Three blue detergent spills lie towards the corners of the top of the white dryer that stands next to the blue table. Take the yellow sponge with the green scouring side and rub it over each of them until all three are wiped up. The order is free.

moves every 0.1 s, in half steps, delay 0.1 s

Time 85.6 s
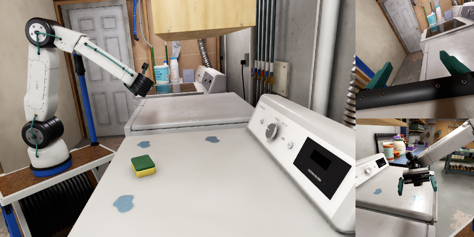C517 R446538545475507597596518523110

hold
R502508475496508501500
R504520438490520502500
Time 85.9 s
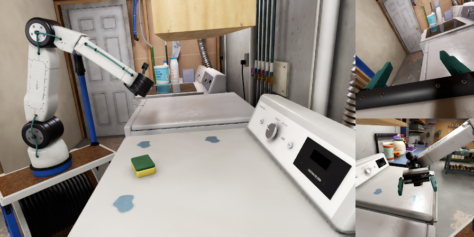C517 R446539543477508597596518521110

R503526412488528502500
R504530404486532502500
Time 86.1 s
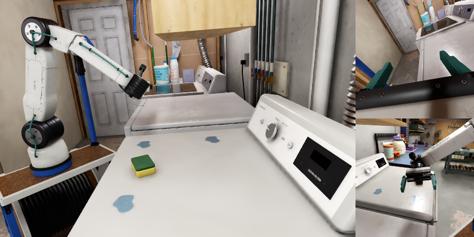C517 R447542534488512598598520510110

R505532402484532503500
R505534400484532503500
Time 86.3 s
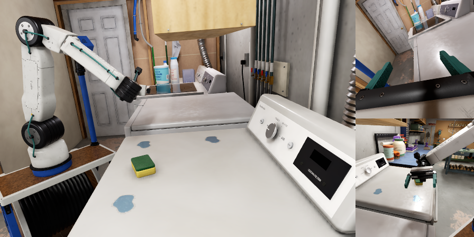C517 R448545523500518598598521496110

R505534400484532503500
R505532400484532503500
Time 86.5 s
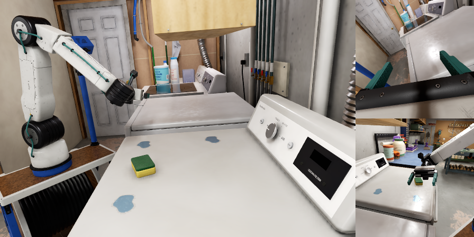C517 R448549511512523597596521483110

R507532397484532503500
R506532395484532503500
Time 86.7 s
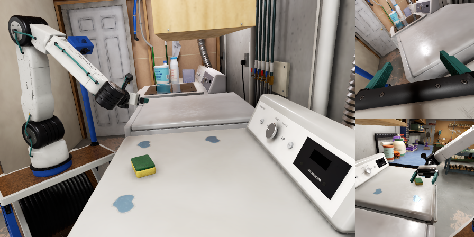C517 R449552500523529593593521470110

R504532396484532503500
R504532396482534503500
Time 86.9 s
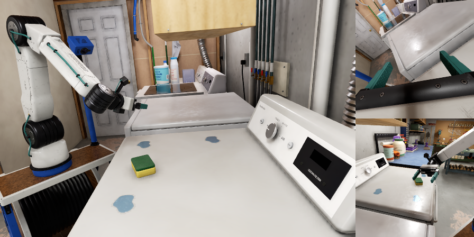C517 R449556488534534588589520458110

R504532396482534503500
R504532396484532503500
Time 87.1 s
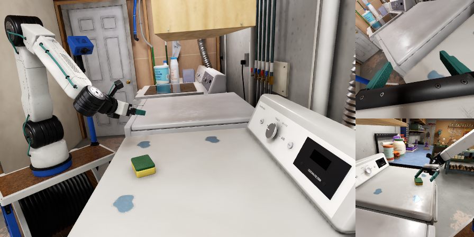C517 R450559477545540580582518446110

R506534393484532503500
R504534394484534503500
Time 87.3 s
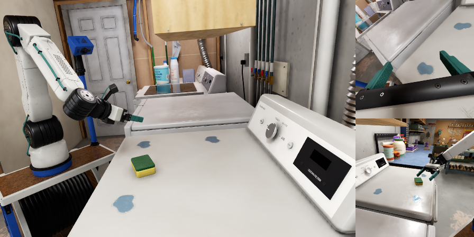C517 R450563465553544572575515435110

R504532394484534503500
R504532392484532503500
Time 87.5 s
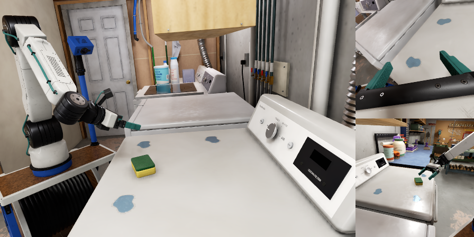C517 R450566453562549562566512426110

R503532390484532503500
R502530392484534503500
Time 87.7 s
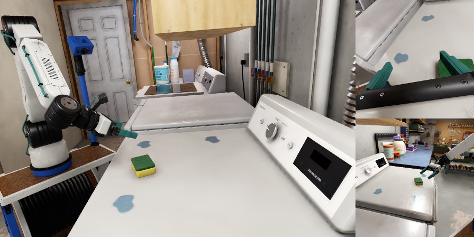C517 R451570441568552552556508418110

R501528398484532503500
R502526406486528502500
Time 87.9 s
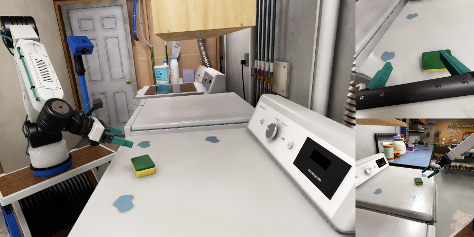C517 R451573430573556540546504411110

R503518435490520502500
R501508473494510501500
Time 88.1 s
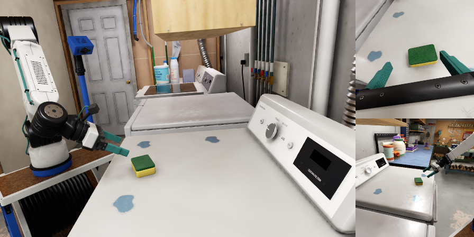C517 R451575422575557532539501408110

hold
R500500500
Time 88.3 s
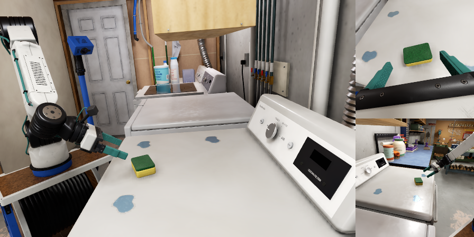C517 R451575421576558531538500407110

hold
R517516505
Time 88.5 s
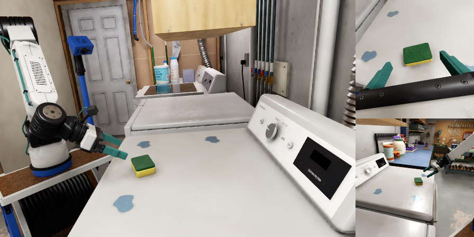C517 R451576421576558530537500407110

R541540513
R554556519
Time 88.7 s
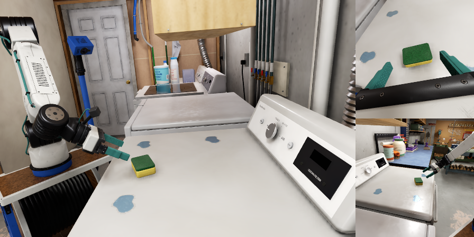C517 R455580423576558531538500407110

R556560521
R550556518
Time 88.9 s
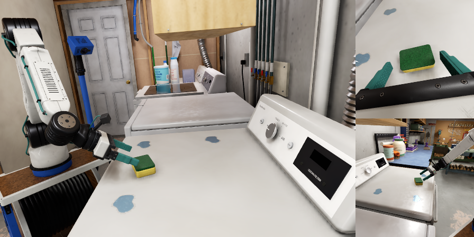C517 R461586425576558531538500407110

R539544516
R522526510
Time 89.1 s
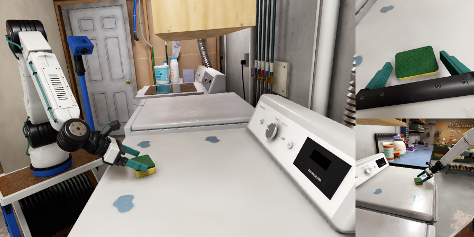C517 R466592427576558531538500407110

R509510503500500500500
hold
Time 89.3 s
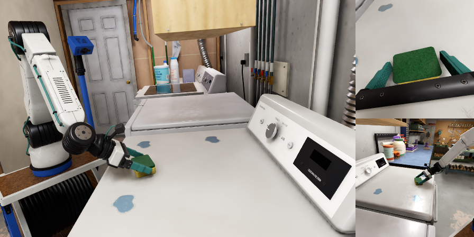C517 R467593427576558531538500407110

hold
R500500500500500500472
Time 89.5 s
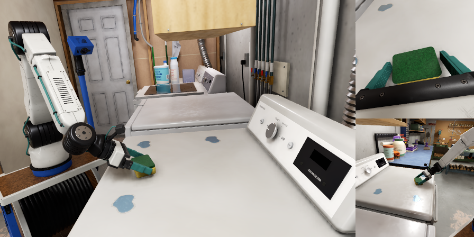C517 R467593427576558531538500407110

hold
hold
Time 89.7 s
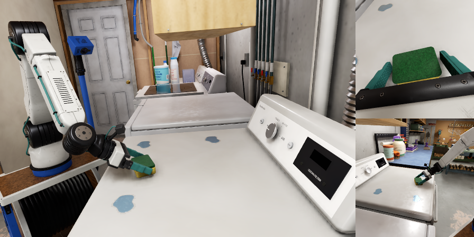C517 R467593427576558531538500407110

hold
hold
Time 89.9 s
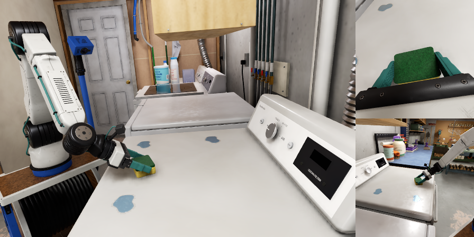C517 R467593427576558531538500407084

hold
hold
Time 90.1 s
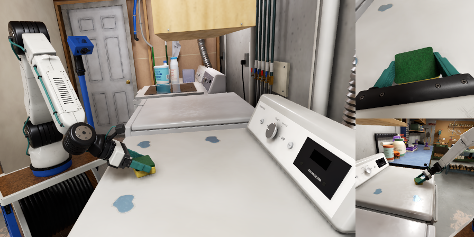C517 R467593427576558531538500407084

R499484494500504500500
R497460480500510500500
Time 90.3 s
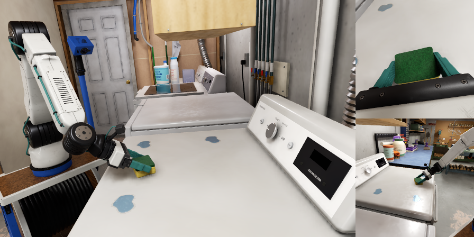C517 R467592427576558530537500407083

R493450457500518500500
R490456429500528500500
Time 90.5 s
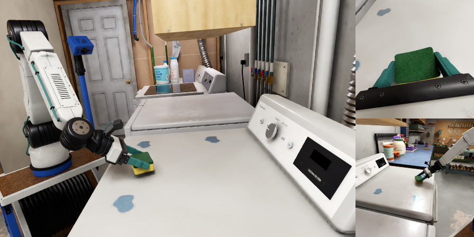C517 R466586422578558525531500405089

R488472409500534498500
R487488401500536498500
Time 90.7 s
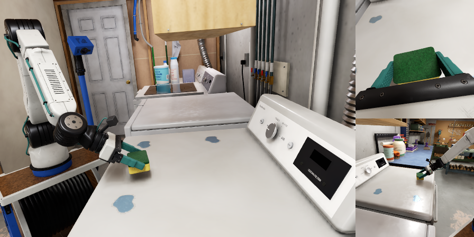C517 R465583412581557515518500402093

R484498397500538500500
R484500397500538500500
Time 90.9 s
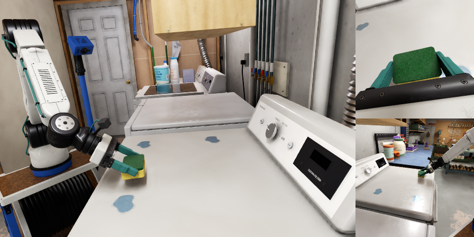C517 R463582401582557503504500400094

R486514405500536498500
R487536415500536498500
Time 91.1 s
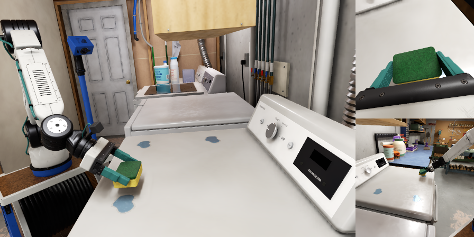C517 R462584390582557493491500400095

R491552439500528500500
R494556466498518500500
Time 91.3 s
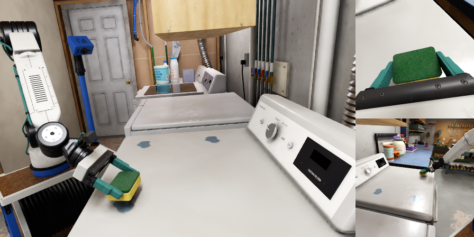C517 R461589383581557484480501402084

R496542489498510500500
R500518498
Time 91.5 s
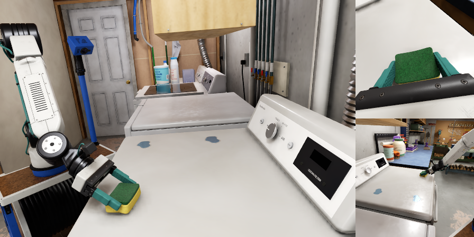C517 R461594381580556480476500403084

hold
hold
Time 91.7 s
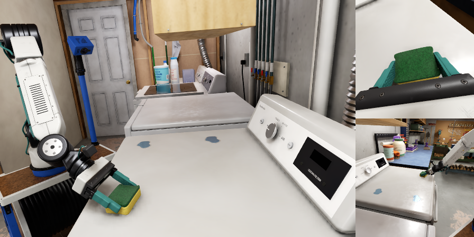C517 R461594381580556480475500403084

hold
hold
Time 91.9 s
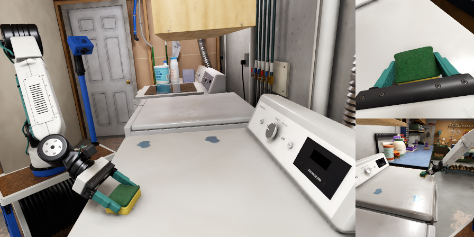C517 R461594381580556480475500403084

hold
hold
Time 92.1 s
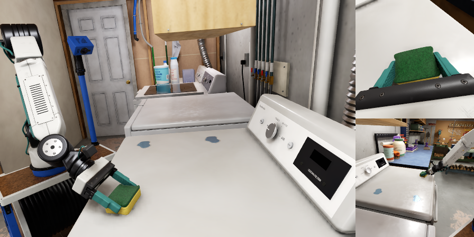C517 R461594381580556480475500403084

R506504509
R509504515
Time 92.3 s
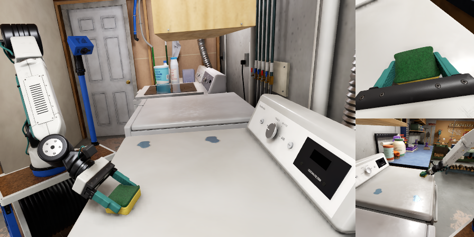C517 R461594382580556479475500403084

R494504515
R477504510
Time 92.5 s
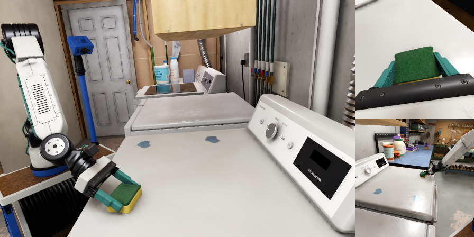C517 R461594383580556479475500403084

R471502499
R475502484
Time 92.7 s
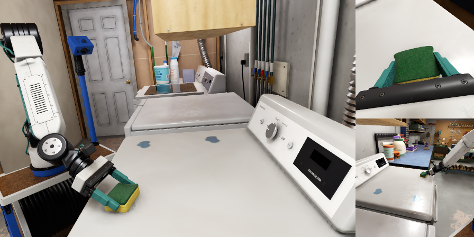C517 R458594383580556479475500403084

R494504475
R515504469
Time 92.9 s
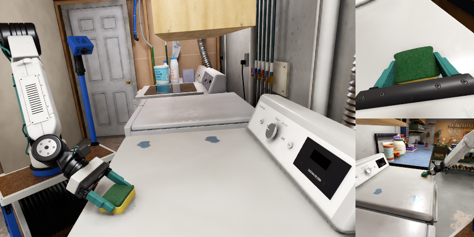C517 R456594380580556480475500403084

R536502475
R551502487
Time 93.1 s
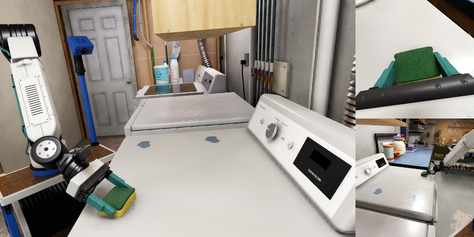C517 R460594377580556480475500403084

R548502510500500500500
R536504530
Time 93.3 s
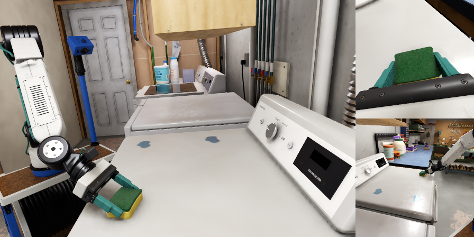C517 R465594378580556480475500403084

R509502543
R480502548
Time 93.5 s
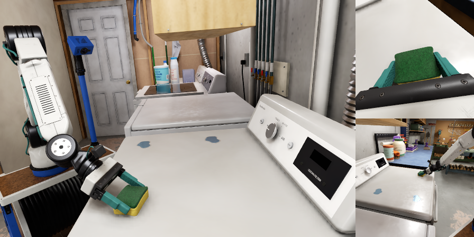C517 R467594382580556479475500403084

R449502535
R434504515
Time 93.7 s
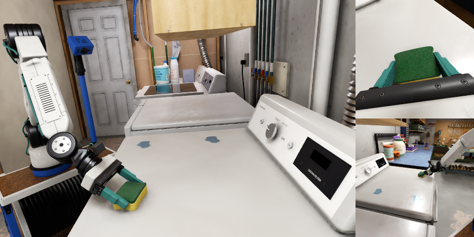C517 R461594386580556479475500403084

R441504488
R464504466
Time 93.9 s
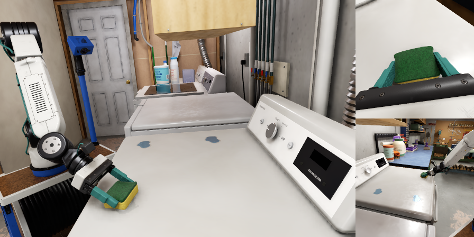C517 R455594385580556479475500403084

R496504454
R528502452
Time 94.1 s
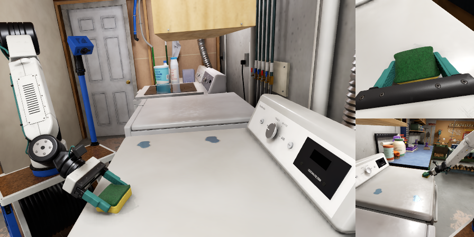C517 R454594380580556479475500403084

R555504468
R569504488
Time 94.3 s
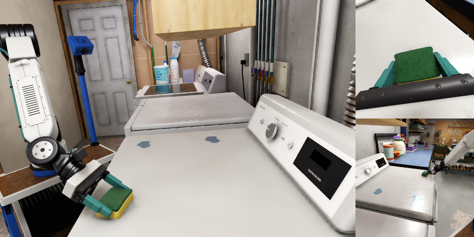C517 R459594376580556480475500403084

R562502516
R545498535
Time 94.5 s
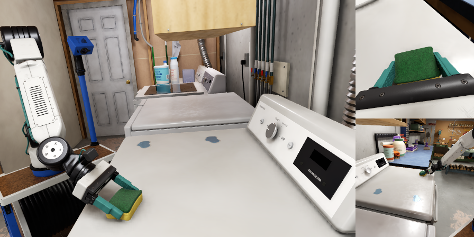C517 R466594377580556479475500403084

R529472538500496500500
R524448534500492500500
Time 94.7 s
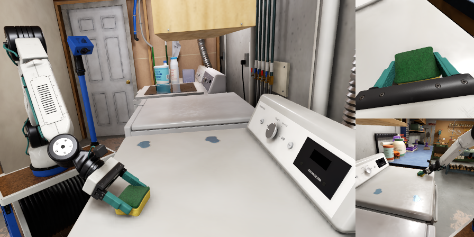C517 R469592381580556480476500403083

R533444549500490500500
R545456571500488500500
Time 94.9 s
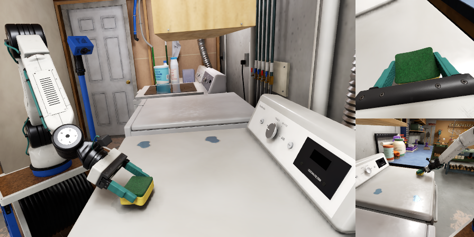C517 R473585386581556483480500402083

R553476584500488498500
R558492587500488498500
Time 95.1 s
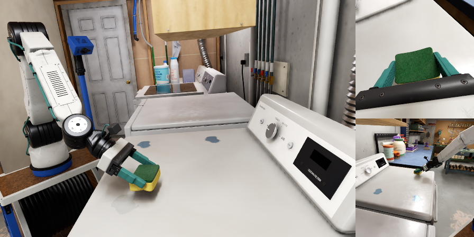C517 R478582395582556487484500401083

R560500589500488500500
R558500591500490500500
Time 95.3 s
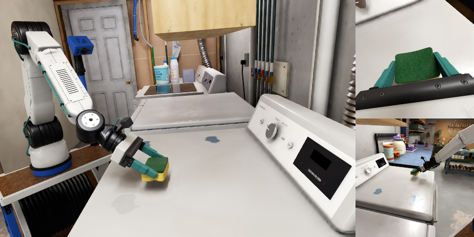C517 R485582405582556490488500401083

R556500592502490500500
R556500590502488498500
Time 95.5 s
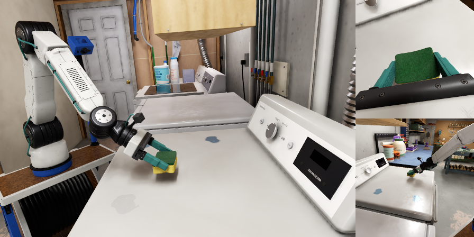C517 R491582415582556493492500400083

R558500589500488498500
R558500589500490500500
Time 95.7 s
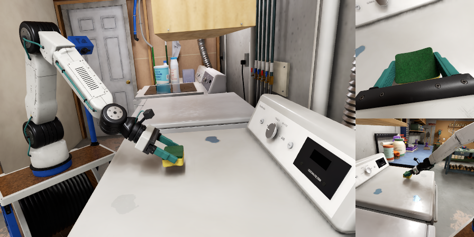C517 R498583425583555497496500400083

R558498589500490500500
R558498589500488498500
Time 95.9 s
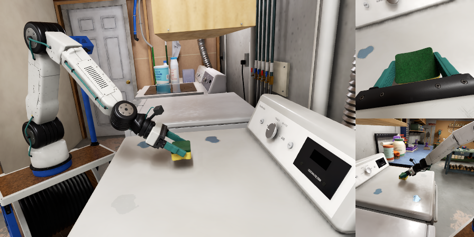C517 R504582435583556500500500400083

R558498589500488498500
R558500589502490500500
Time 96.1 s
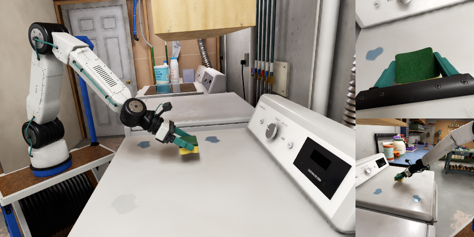C517 R511582445583555503504500400083

R558500589502490500500
R556500590500490500500
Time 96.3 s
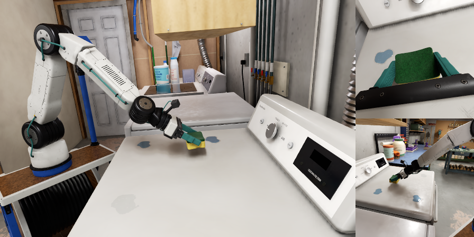C517 R517582455583555507508500400083

R556500590500488498500
R556504588500488498500
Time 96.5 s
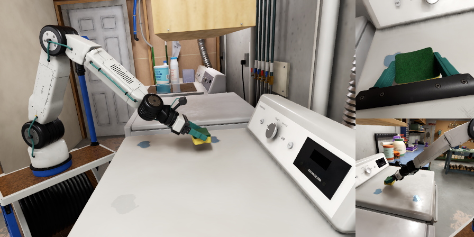C517 R524583465583555510512500401083

R550524577500488500500
R541542564502488500500
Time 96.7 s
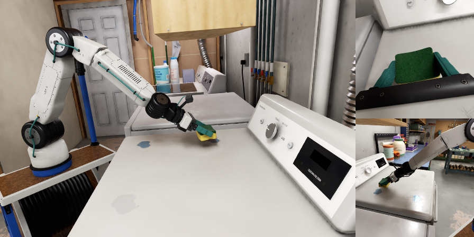C517 R530585474582555514516500401083

R525552538502490498500
R509548517500494498500
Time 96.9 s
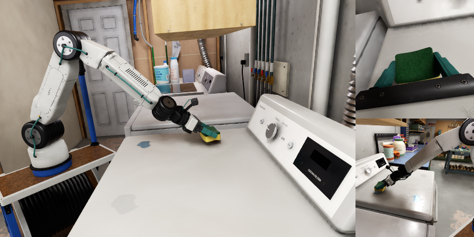C517 R533591479582555517520500402083

R501530504500496500500
hold
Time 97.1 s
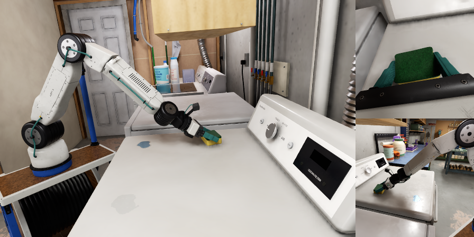C517 R533594480582554518522500402084

hold
R500504500
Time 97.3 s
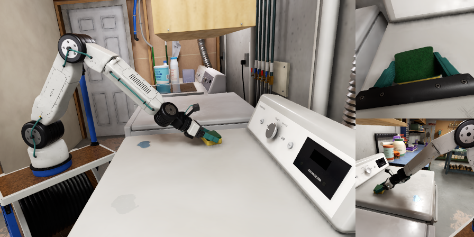C517 R533594480582554519522500402084

hold
hold
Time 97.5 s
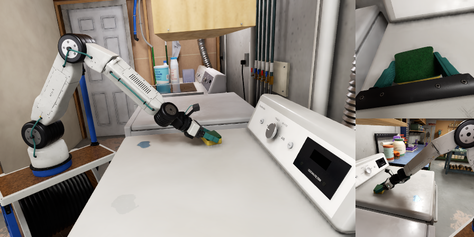C517 R533594480582554519522500402084

hold
R486504500
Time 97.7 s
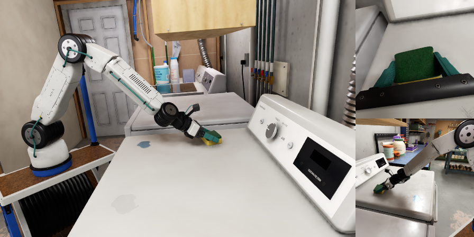C517 R533594480582554519522500402084

R475504498
R482502489
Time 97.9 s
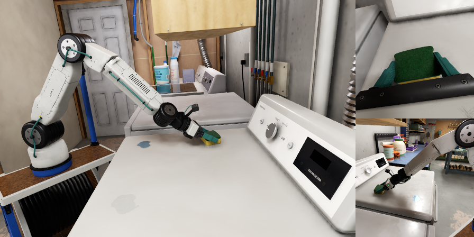C517 R531594480582554519522500402084

R499502480
R517504481
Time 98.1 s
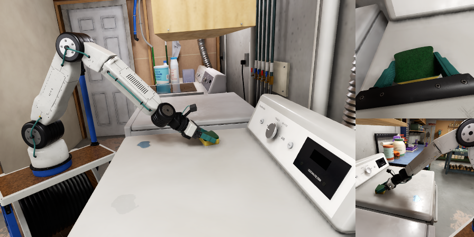C517 R530594478582554519522500403084

R533504490
R540502507
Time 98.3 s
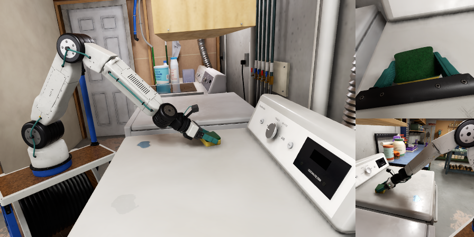C517 R534594477582554519522500402084

R536502522
R516502532
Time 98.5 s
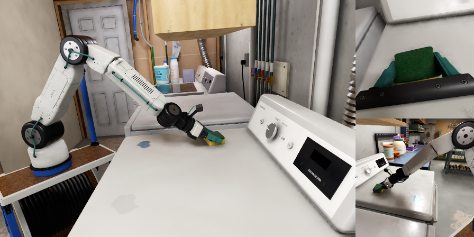C517 R538594479582554519522500402084

R494504534
R466502526
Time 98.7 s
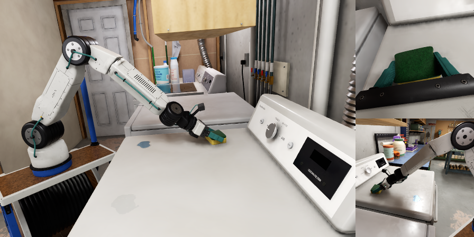C517 R537594483582554519522500402084

R447502509
R441502486
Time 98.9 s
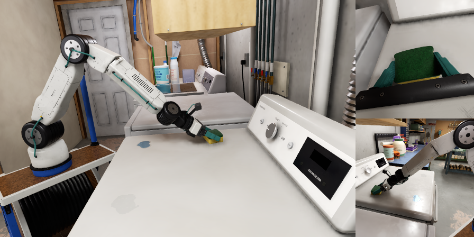C517 R532594484582554519522500402084

R448504466
R476504453
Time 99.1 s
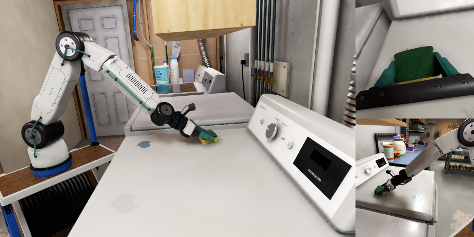C517 R526594481582554519522500402084

R512502453
R545504466
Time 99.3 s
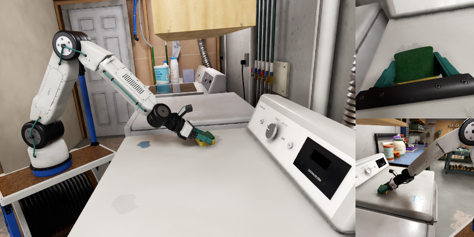C517 R527594476582554519522500403084

R563504489
R564504515
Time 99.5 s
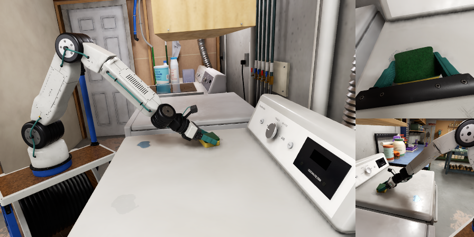C517 R534594475582554519522500403084

R551502538
R520502547
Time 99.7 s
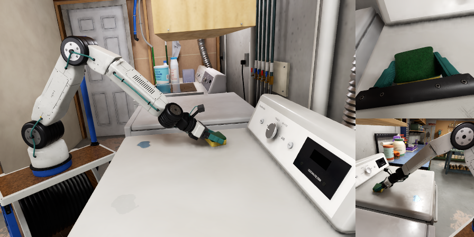C517 R540594479582555519522500402084

R486502547
R454502530
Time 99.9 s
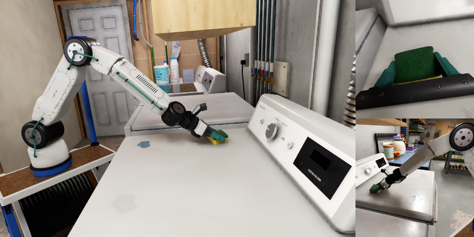C517 R539594484582554519522500402084

R437498511
R443472502500498502500
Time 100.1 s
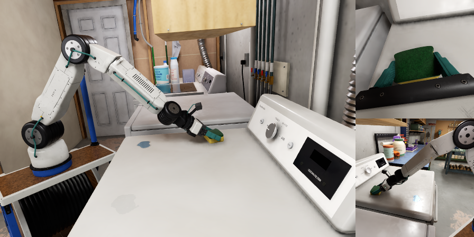C517 R532594485582554518522500402084

R455448500500494502500
R441444498500488502500
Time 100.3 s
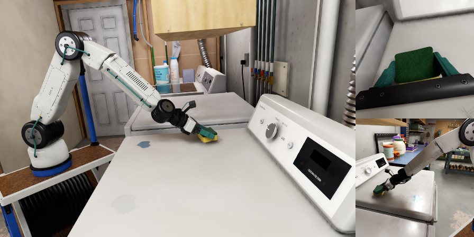C517 R527588485581555520524500403083

R416456496498486502500
R402476497498486502500
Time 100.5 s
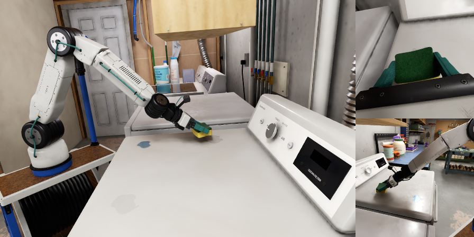C517 R518583485580555524529500404083

R394494498500486502500
R392500496500486502500
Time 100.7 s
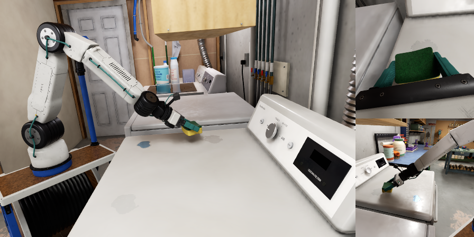C517 R507582485578556528534500406083

R392500496499484504500
R392502496499484504500
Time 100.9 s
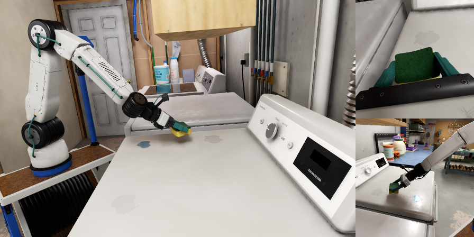C517 R495582484576557532539500408083

R392502496498486502500
R392502496498486502500
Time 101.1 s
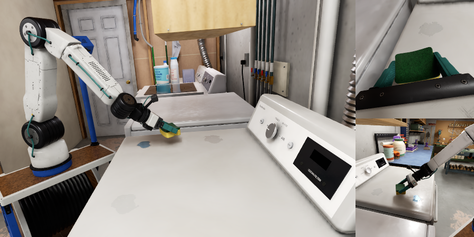C517 R483582484574557536544500410083

R394506496498486502500
R406524496498486502500
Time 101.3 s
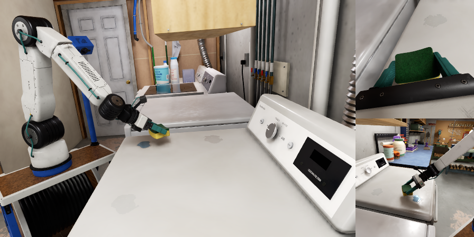C517 R471583483571558539549499413083

R424544497501486504500
R453554500501488504500
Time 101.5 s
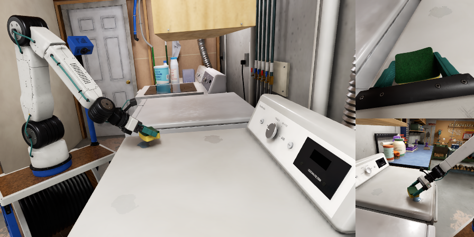C517 R463587483568559543553500415083

R478552500500492502500
R492532499
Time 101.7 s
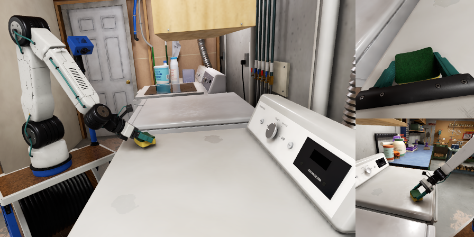C517 R460593483567559545556500417084

hold
hold
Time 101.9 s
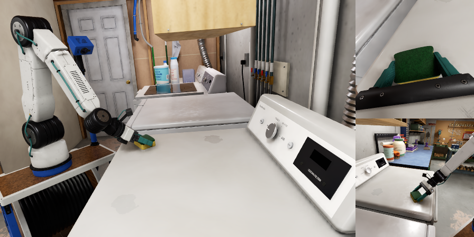C517 R460594483567559546556500417084

hold
hold
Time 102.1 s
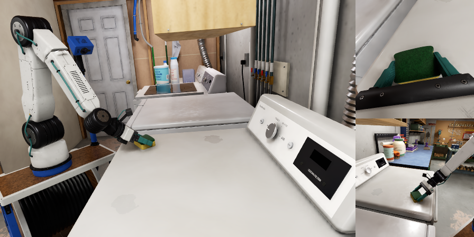C517 R460594483567559546556500417084

hold
hold
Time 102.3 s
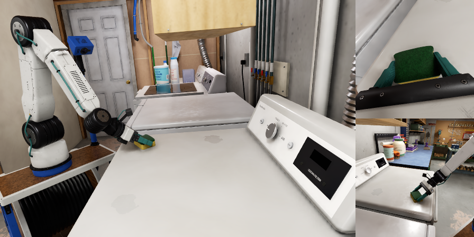C517 R460594483567559546556500417084

hold
R501502492
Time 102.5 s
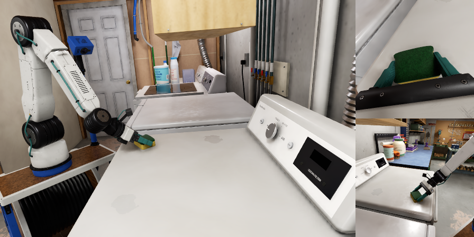C517 R460594483567559546556500417084

R503502483
R515502493
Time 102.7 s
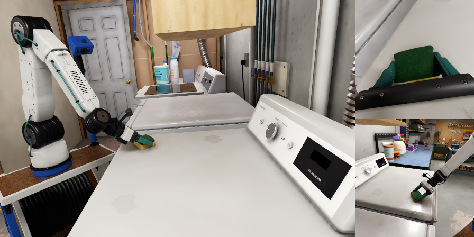C517 R460594481566559546556501417084

R524502510498500500500
R519502525
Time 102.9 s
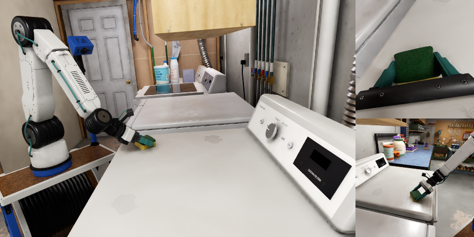C517 R462594482566559546556500417084

R505502532
R486502525
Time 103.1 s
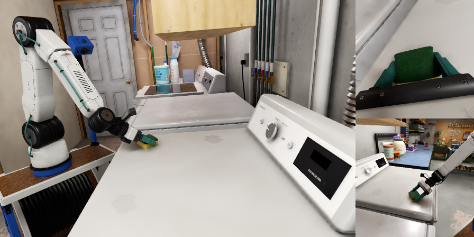C517 R463594485566559545556500417084

R468502512
R458502491
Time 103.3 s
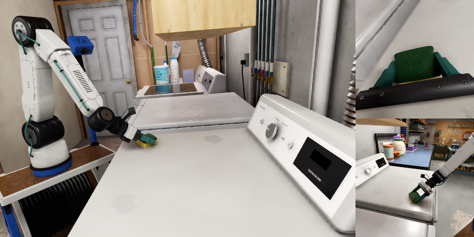C517 R460594487567559545557500417084

R457502473
R473502460
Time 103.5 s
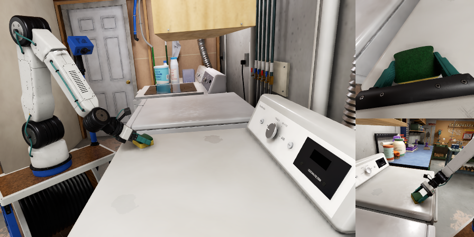C517 R455594484567559545556500417084

R494502454
R524502465
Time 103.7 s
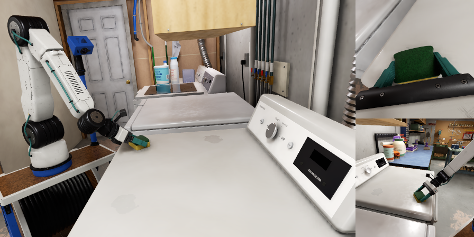C517 R454594479567559546557500418084

R548502484
R559502512
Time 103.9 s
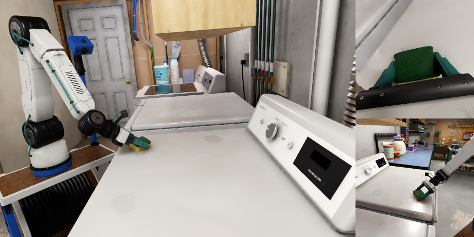C517 R459594477566559546557500418084

R555502539
R534500553
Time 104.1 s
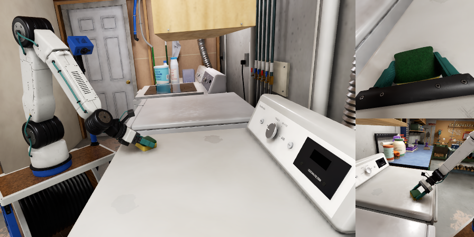C517 R465594481566560545557500418084

R503502554
R470502538
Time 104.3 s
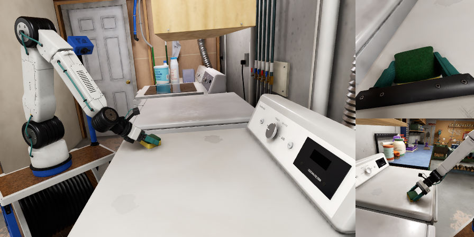C517 R466594487566560545556500417084

R446500515
R438502484
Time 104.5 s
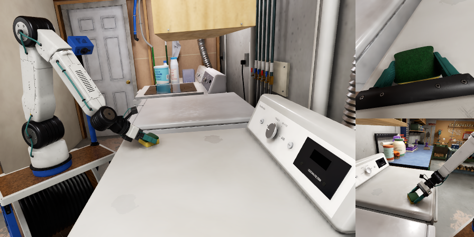C517 R460594489567559545556500417084

R445502461
R468502447
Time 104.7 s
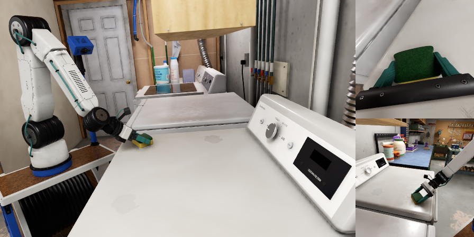C517 R454594484567559545556500417084

R493498446
R507476456500502502500
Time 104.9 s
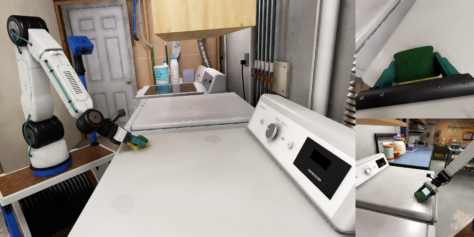C517 R453594479566559546557500418084

R508452466500504500500
R512444453500506500500
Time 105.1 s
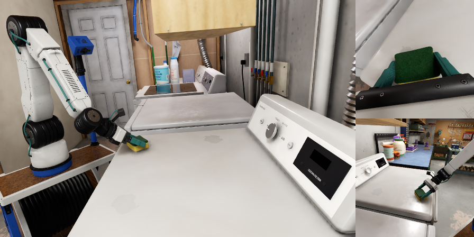C517 R454589475567559545555500417083

R519454432500508500500
R524472417500510498500
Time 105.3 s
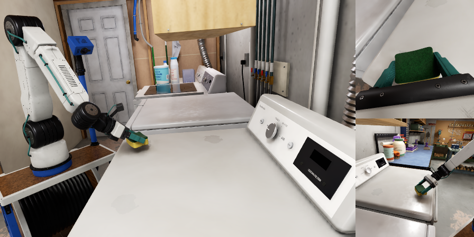C517 R456584468568559543553500415083

R527490408500510498500
R526500406500510500500
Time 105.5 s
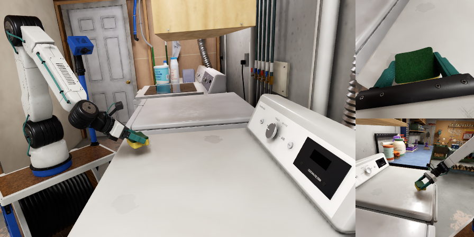C517 R459582457570559540550500413083

R526502406500512500500
R526502404500512498500
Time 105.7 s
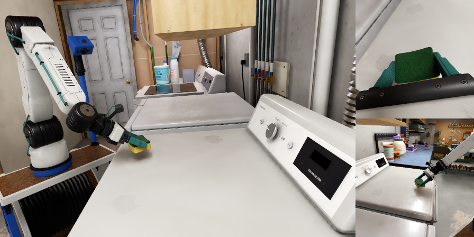C517 R462583447572559538546500411083

R525506408500510498500
R521524423500510500500
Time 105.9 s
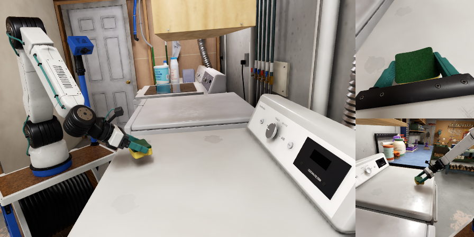C517 R465583437573558535543500410083

R516540440500508500500
R510544462500506498500
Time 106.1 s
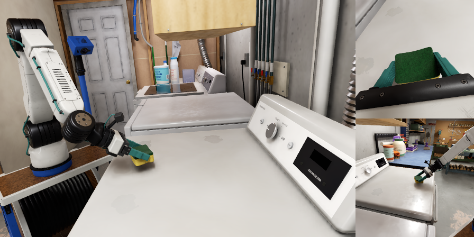C517 R466588430574558533540501408083

R505540483500504498500
R501524496
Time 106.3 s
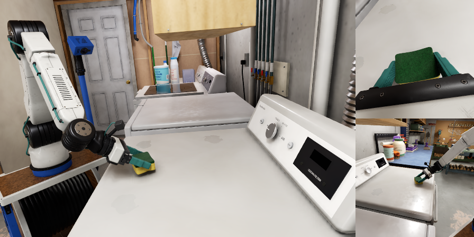C517 R467592428575558532539500408083

R500508498500502500500
hold
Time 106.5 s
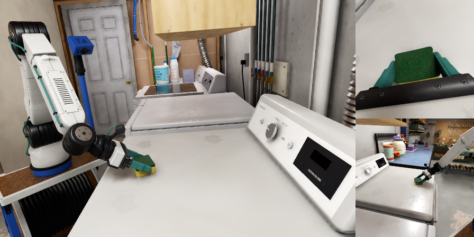C517 R467593427576558531538500408084

hold
R500500502500500500527
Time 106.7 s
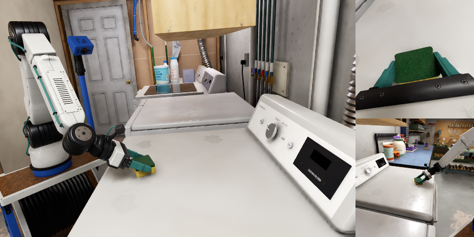C517 R467593427576558531538500408084

hold
R500500500
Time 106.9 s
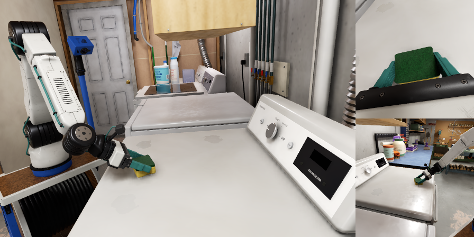C517 R467593427576558531538500408085

hold
hold
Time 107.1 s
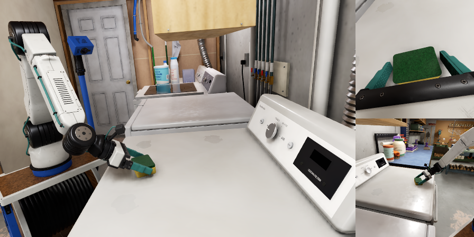C517 R467593427576558531538500408110

hold
R498496500
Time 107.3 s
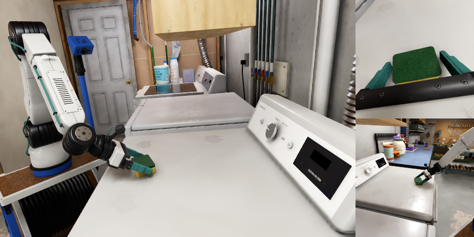C517 R467593427576558531538500408110

R489480496
R478460492
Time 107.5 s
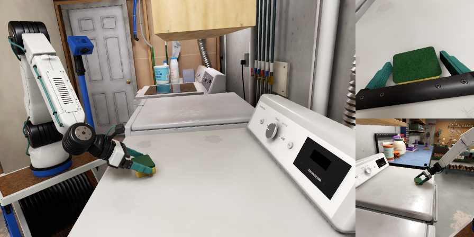C517 R466591427576558531538500408110

R469440487
R465426486
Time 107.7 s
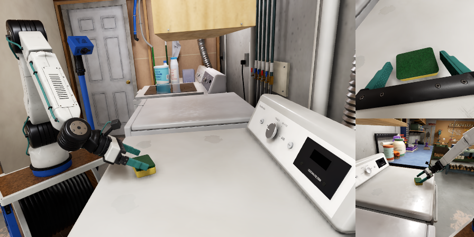C517 R463585426576557531538500408110

R465420486
R467418487
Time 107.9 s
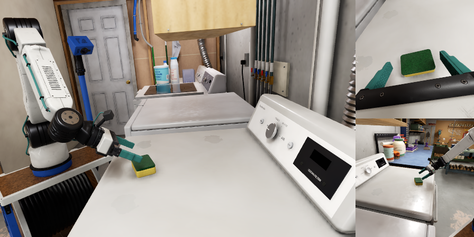C517 R459576424576558531538500407110

R472424489
R476438490
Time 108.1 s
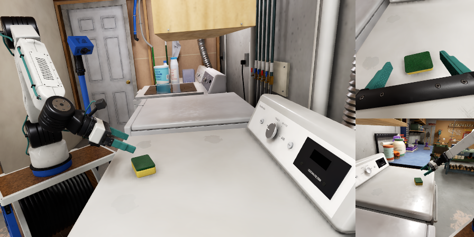C517 R455568423576558531538500407110

R487464494
hold
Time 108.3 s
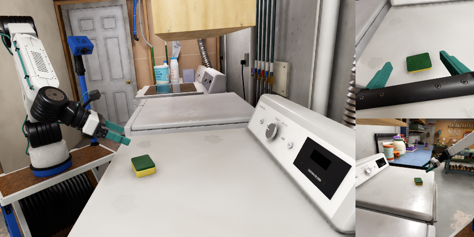C517 R454563422576558531538500407110

hold
hold
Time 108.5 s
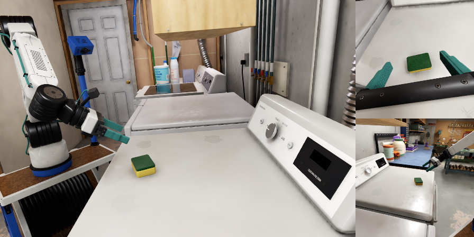C517 R454563422575558531538500408110

R465500498500508500500
R428500494500516500500
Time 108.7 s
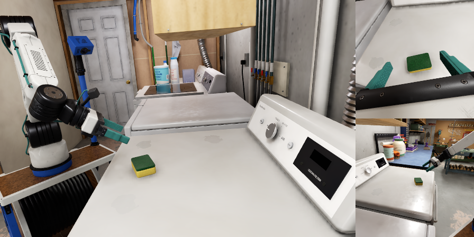C517 R451563422576558530536500407110

R408498494498520500500
R406502494500520500500
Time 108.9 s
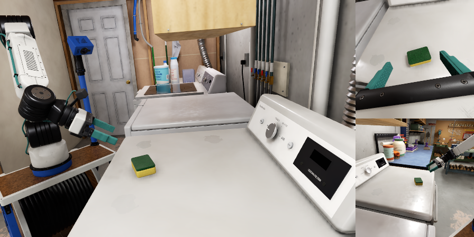C517 R441563421578558523529500404110

R412500495500518500500
R428502494500514502500
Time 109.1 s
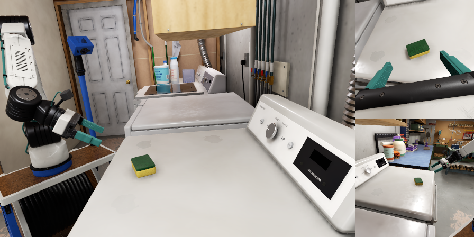C517 R431563420580557518522500402110

R457500497500508502500
hold
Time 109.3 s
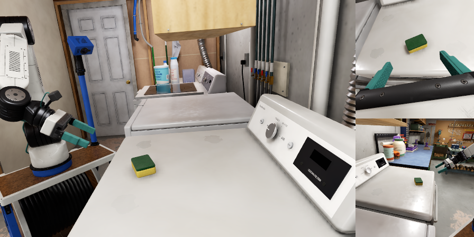C517 R426563420580558515518500402110

hold
hold
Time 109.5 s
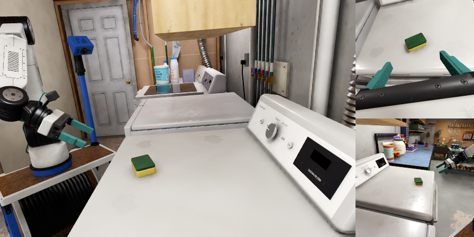C517 R426563420580558515518500402110

hold
hold
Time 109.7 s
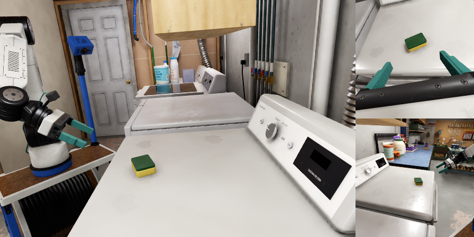C517 R426563420580558515518500402110

hold
hold
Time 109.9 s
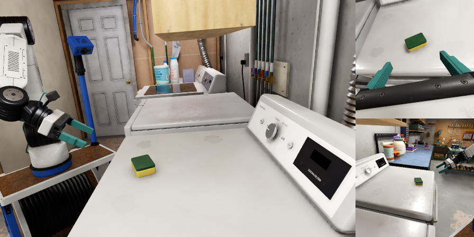C517 R426563420580558515518500402110

hold
hold
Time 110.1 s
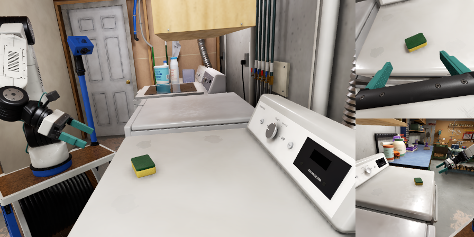C517 R426563420580558515518500402110

hold
hold
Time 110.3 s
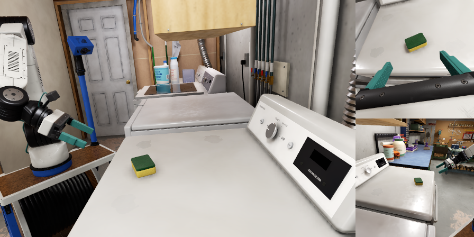C517 R426563420580558515518500402110

hold
hold
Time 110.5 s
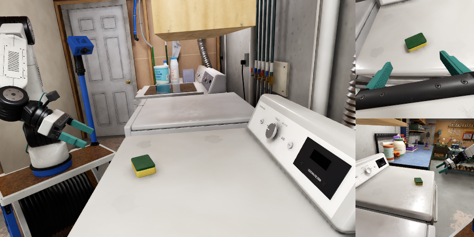C517 R426563420580558515518500402110

hold
hold
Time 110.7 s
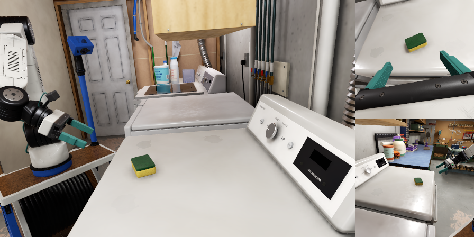C517 R426563420580558515518500402110

done
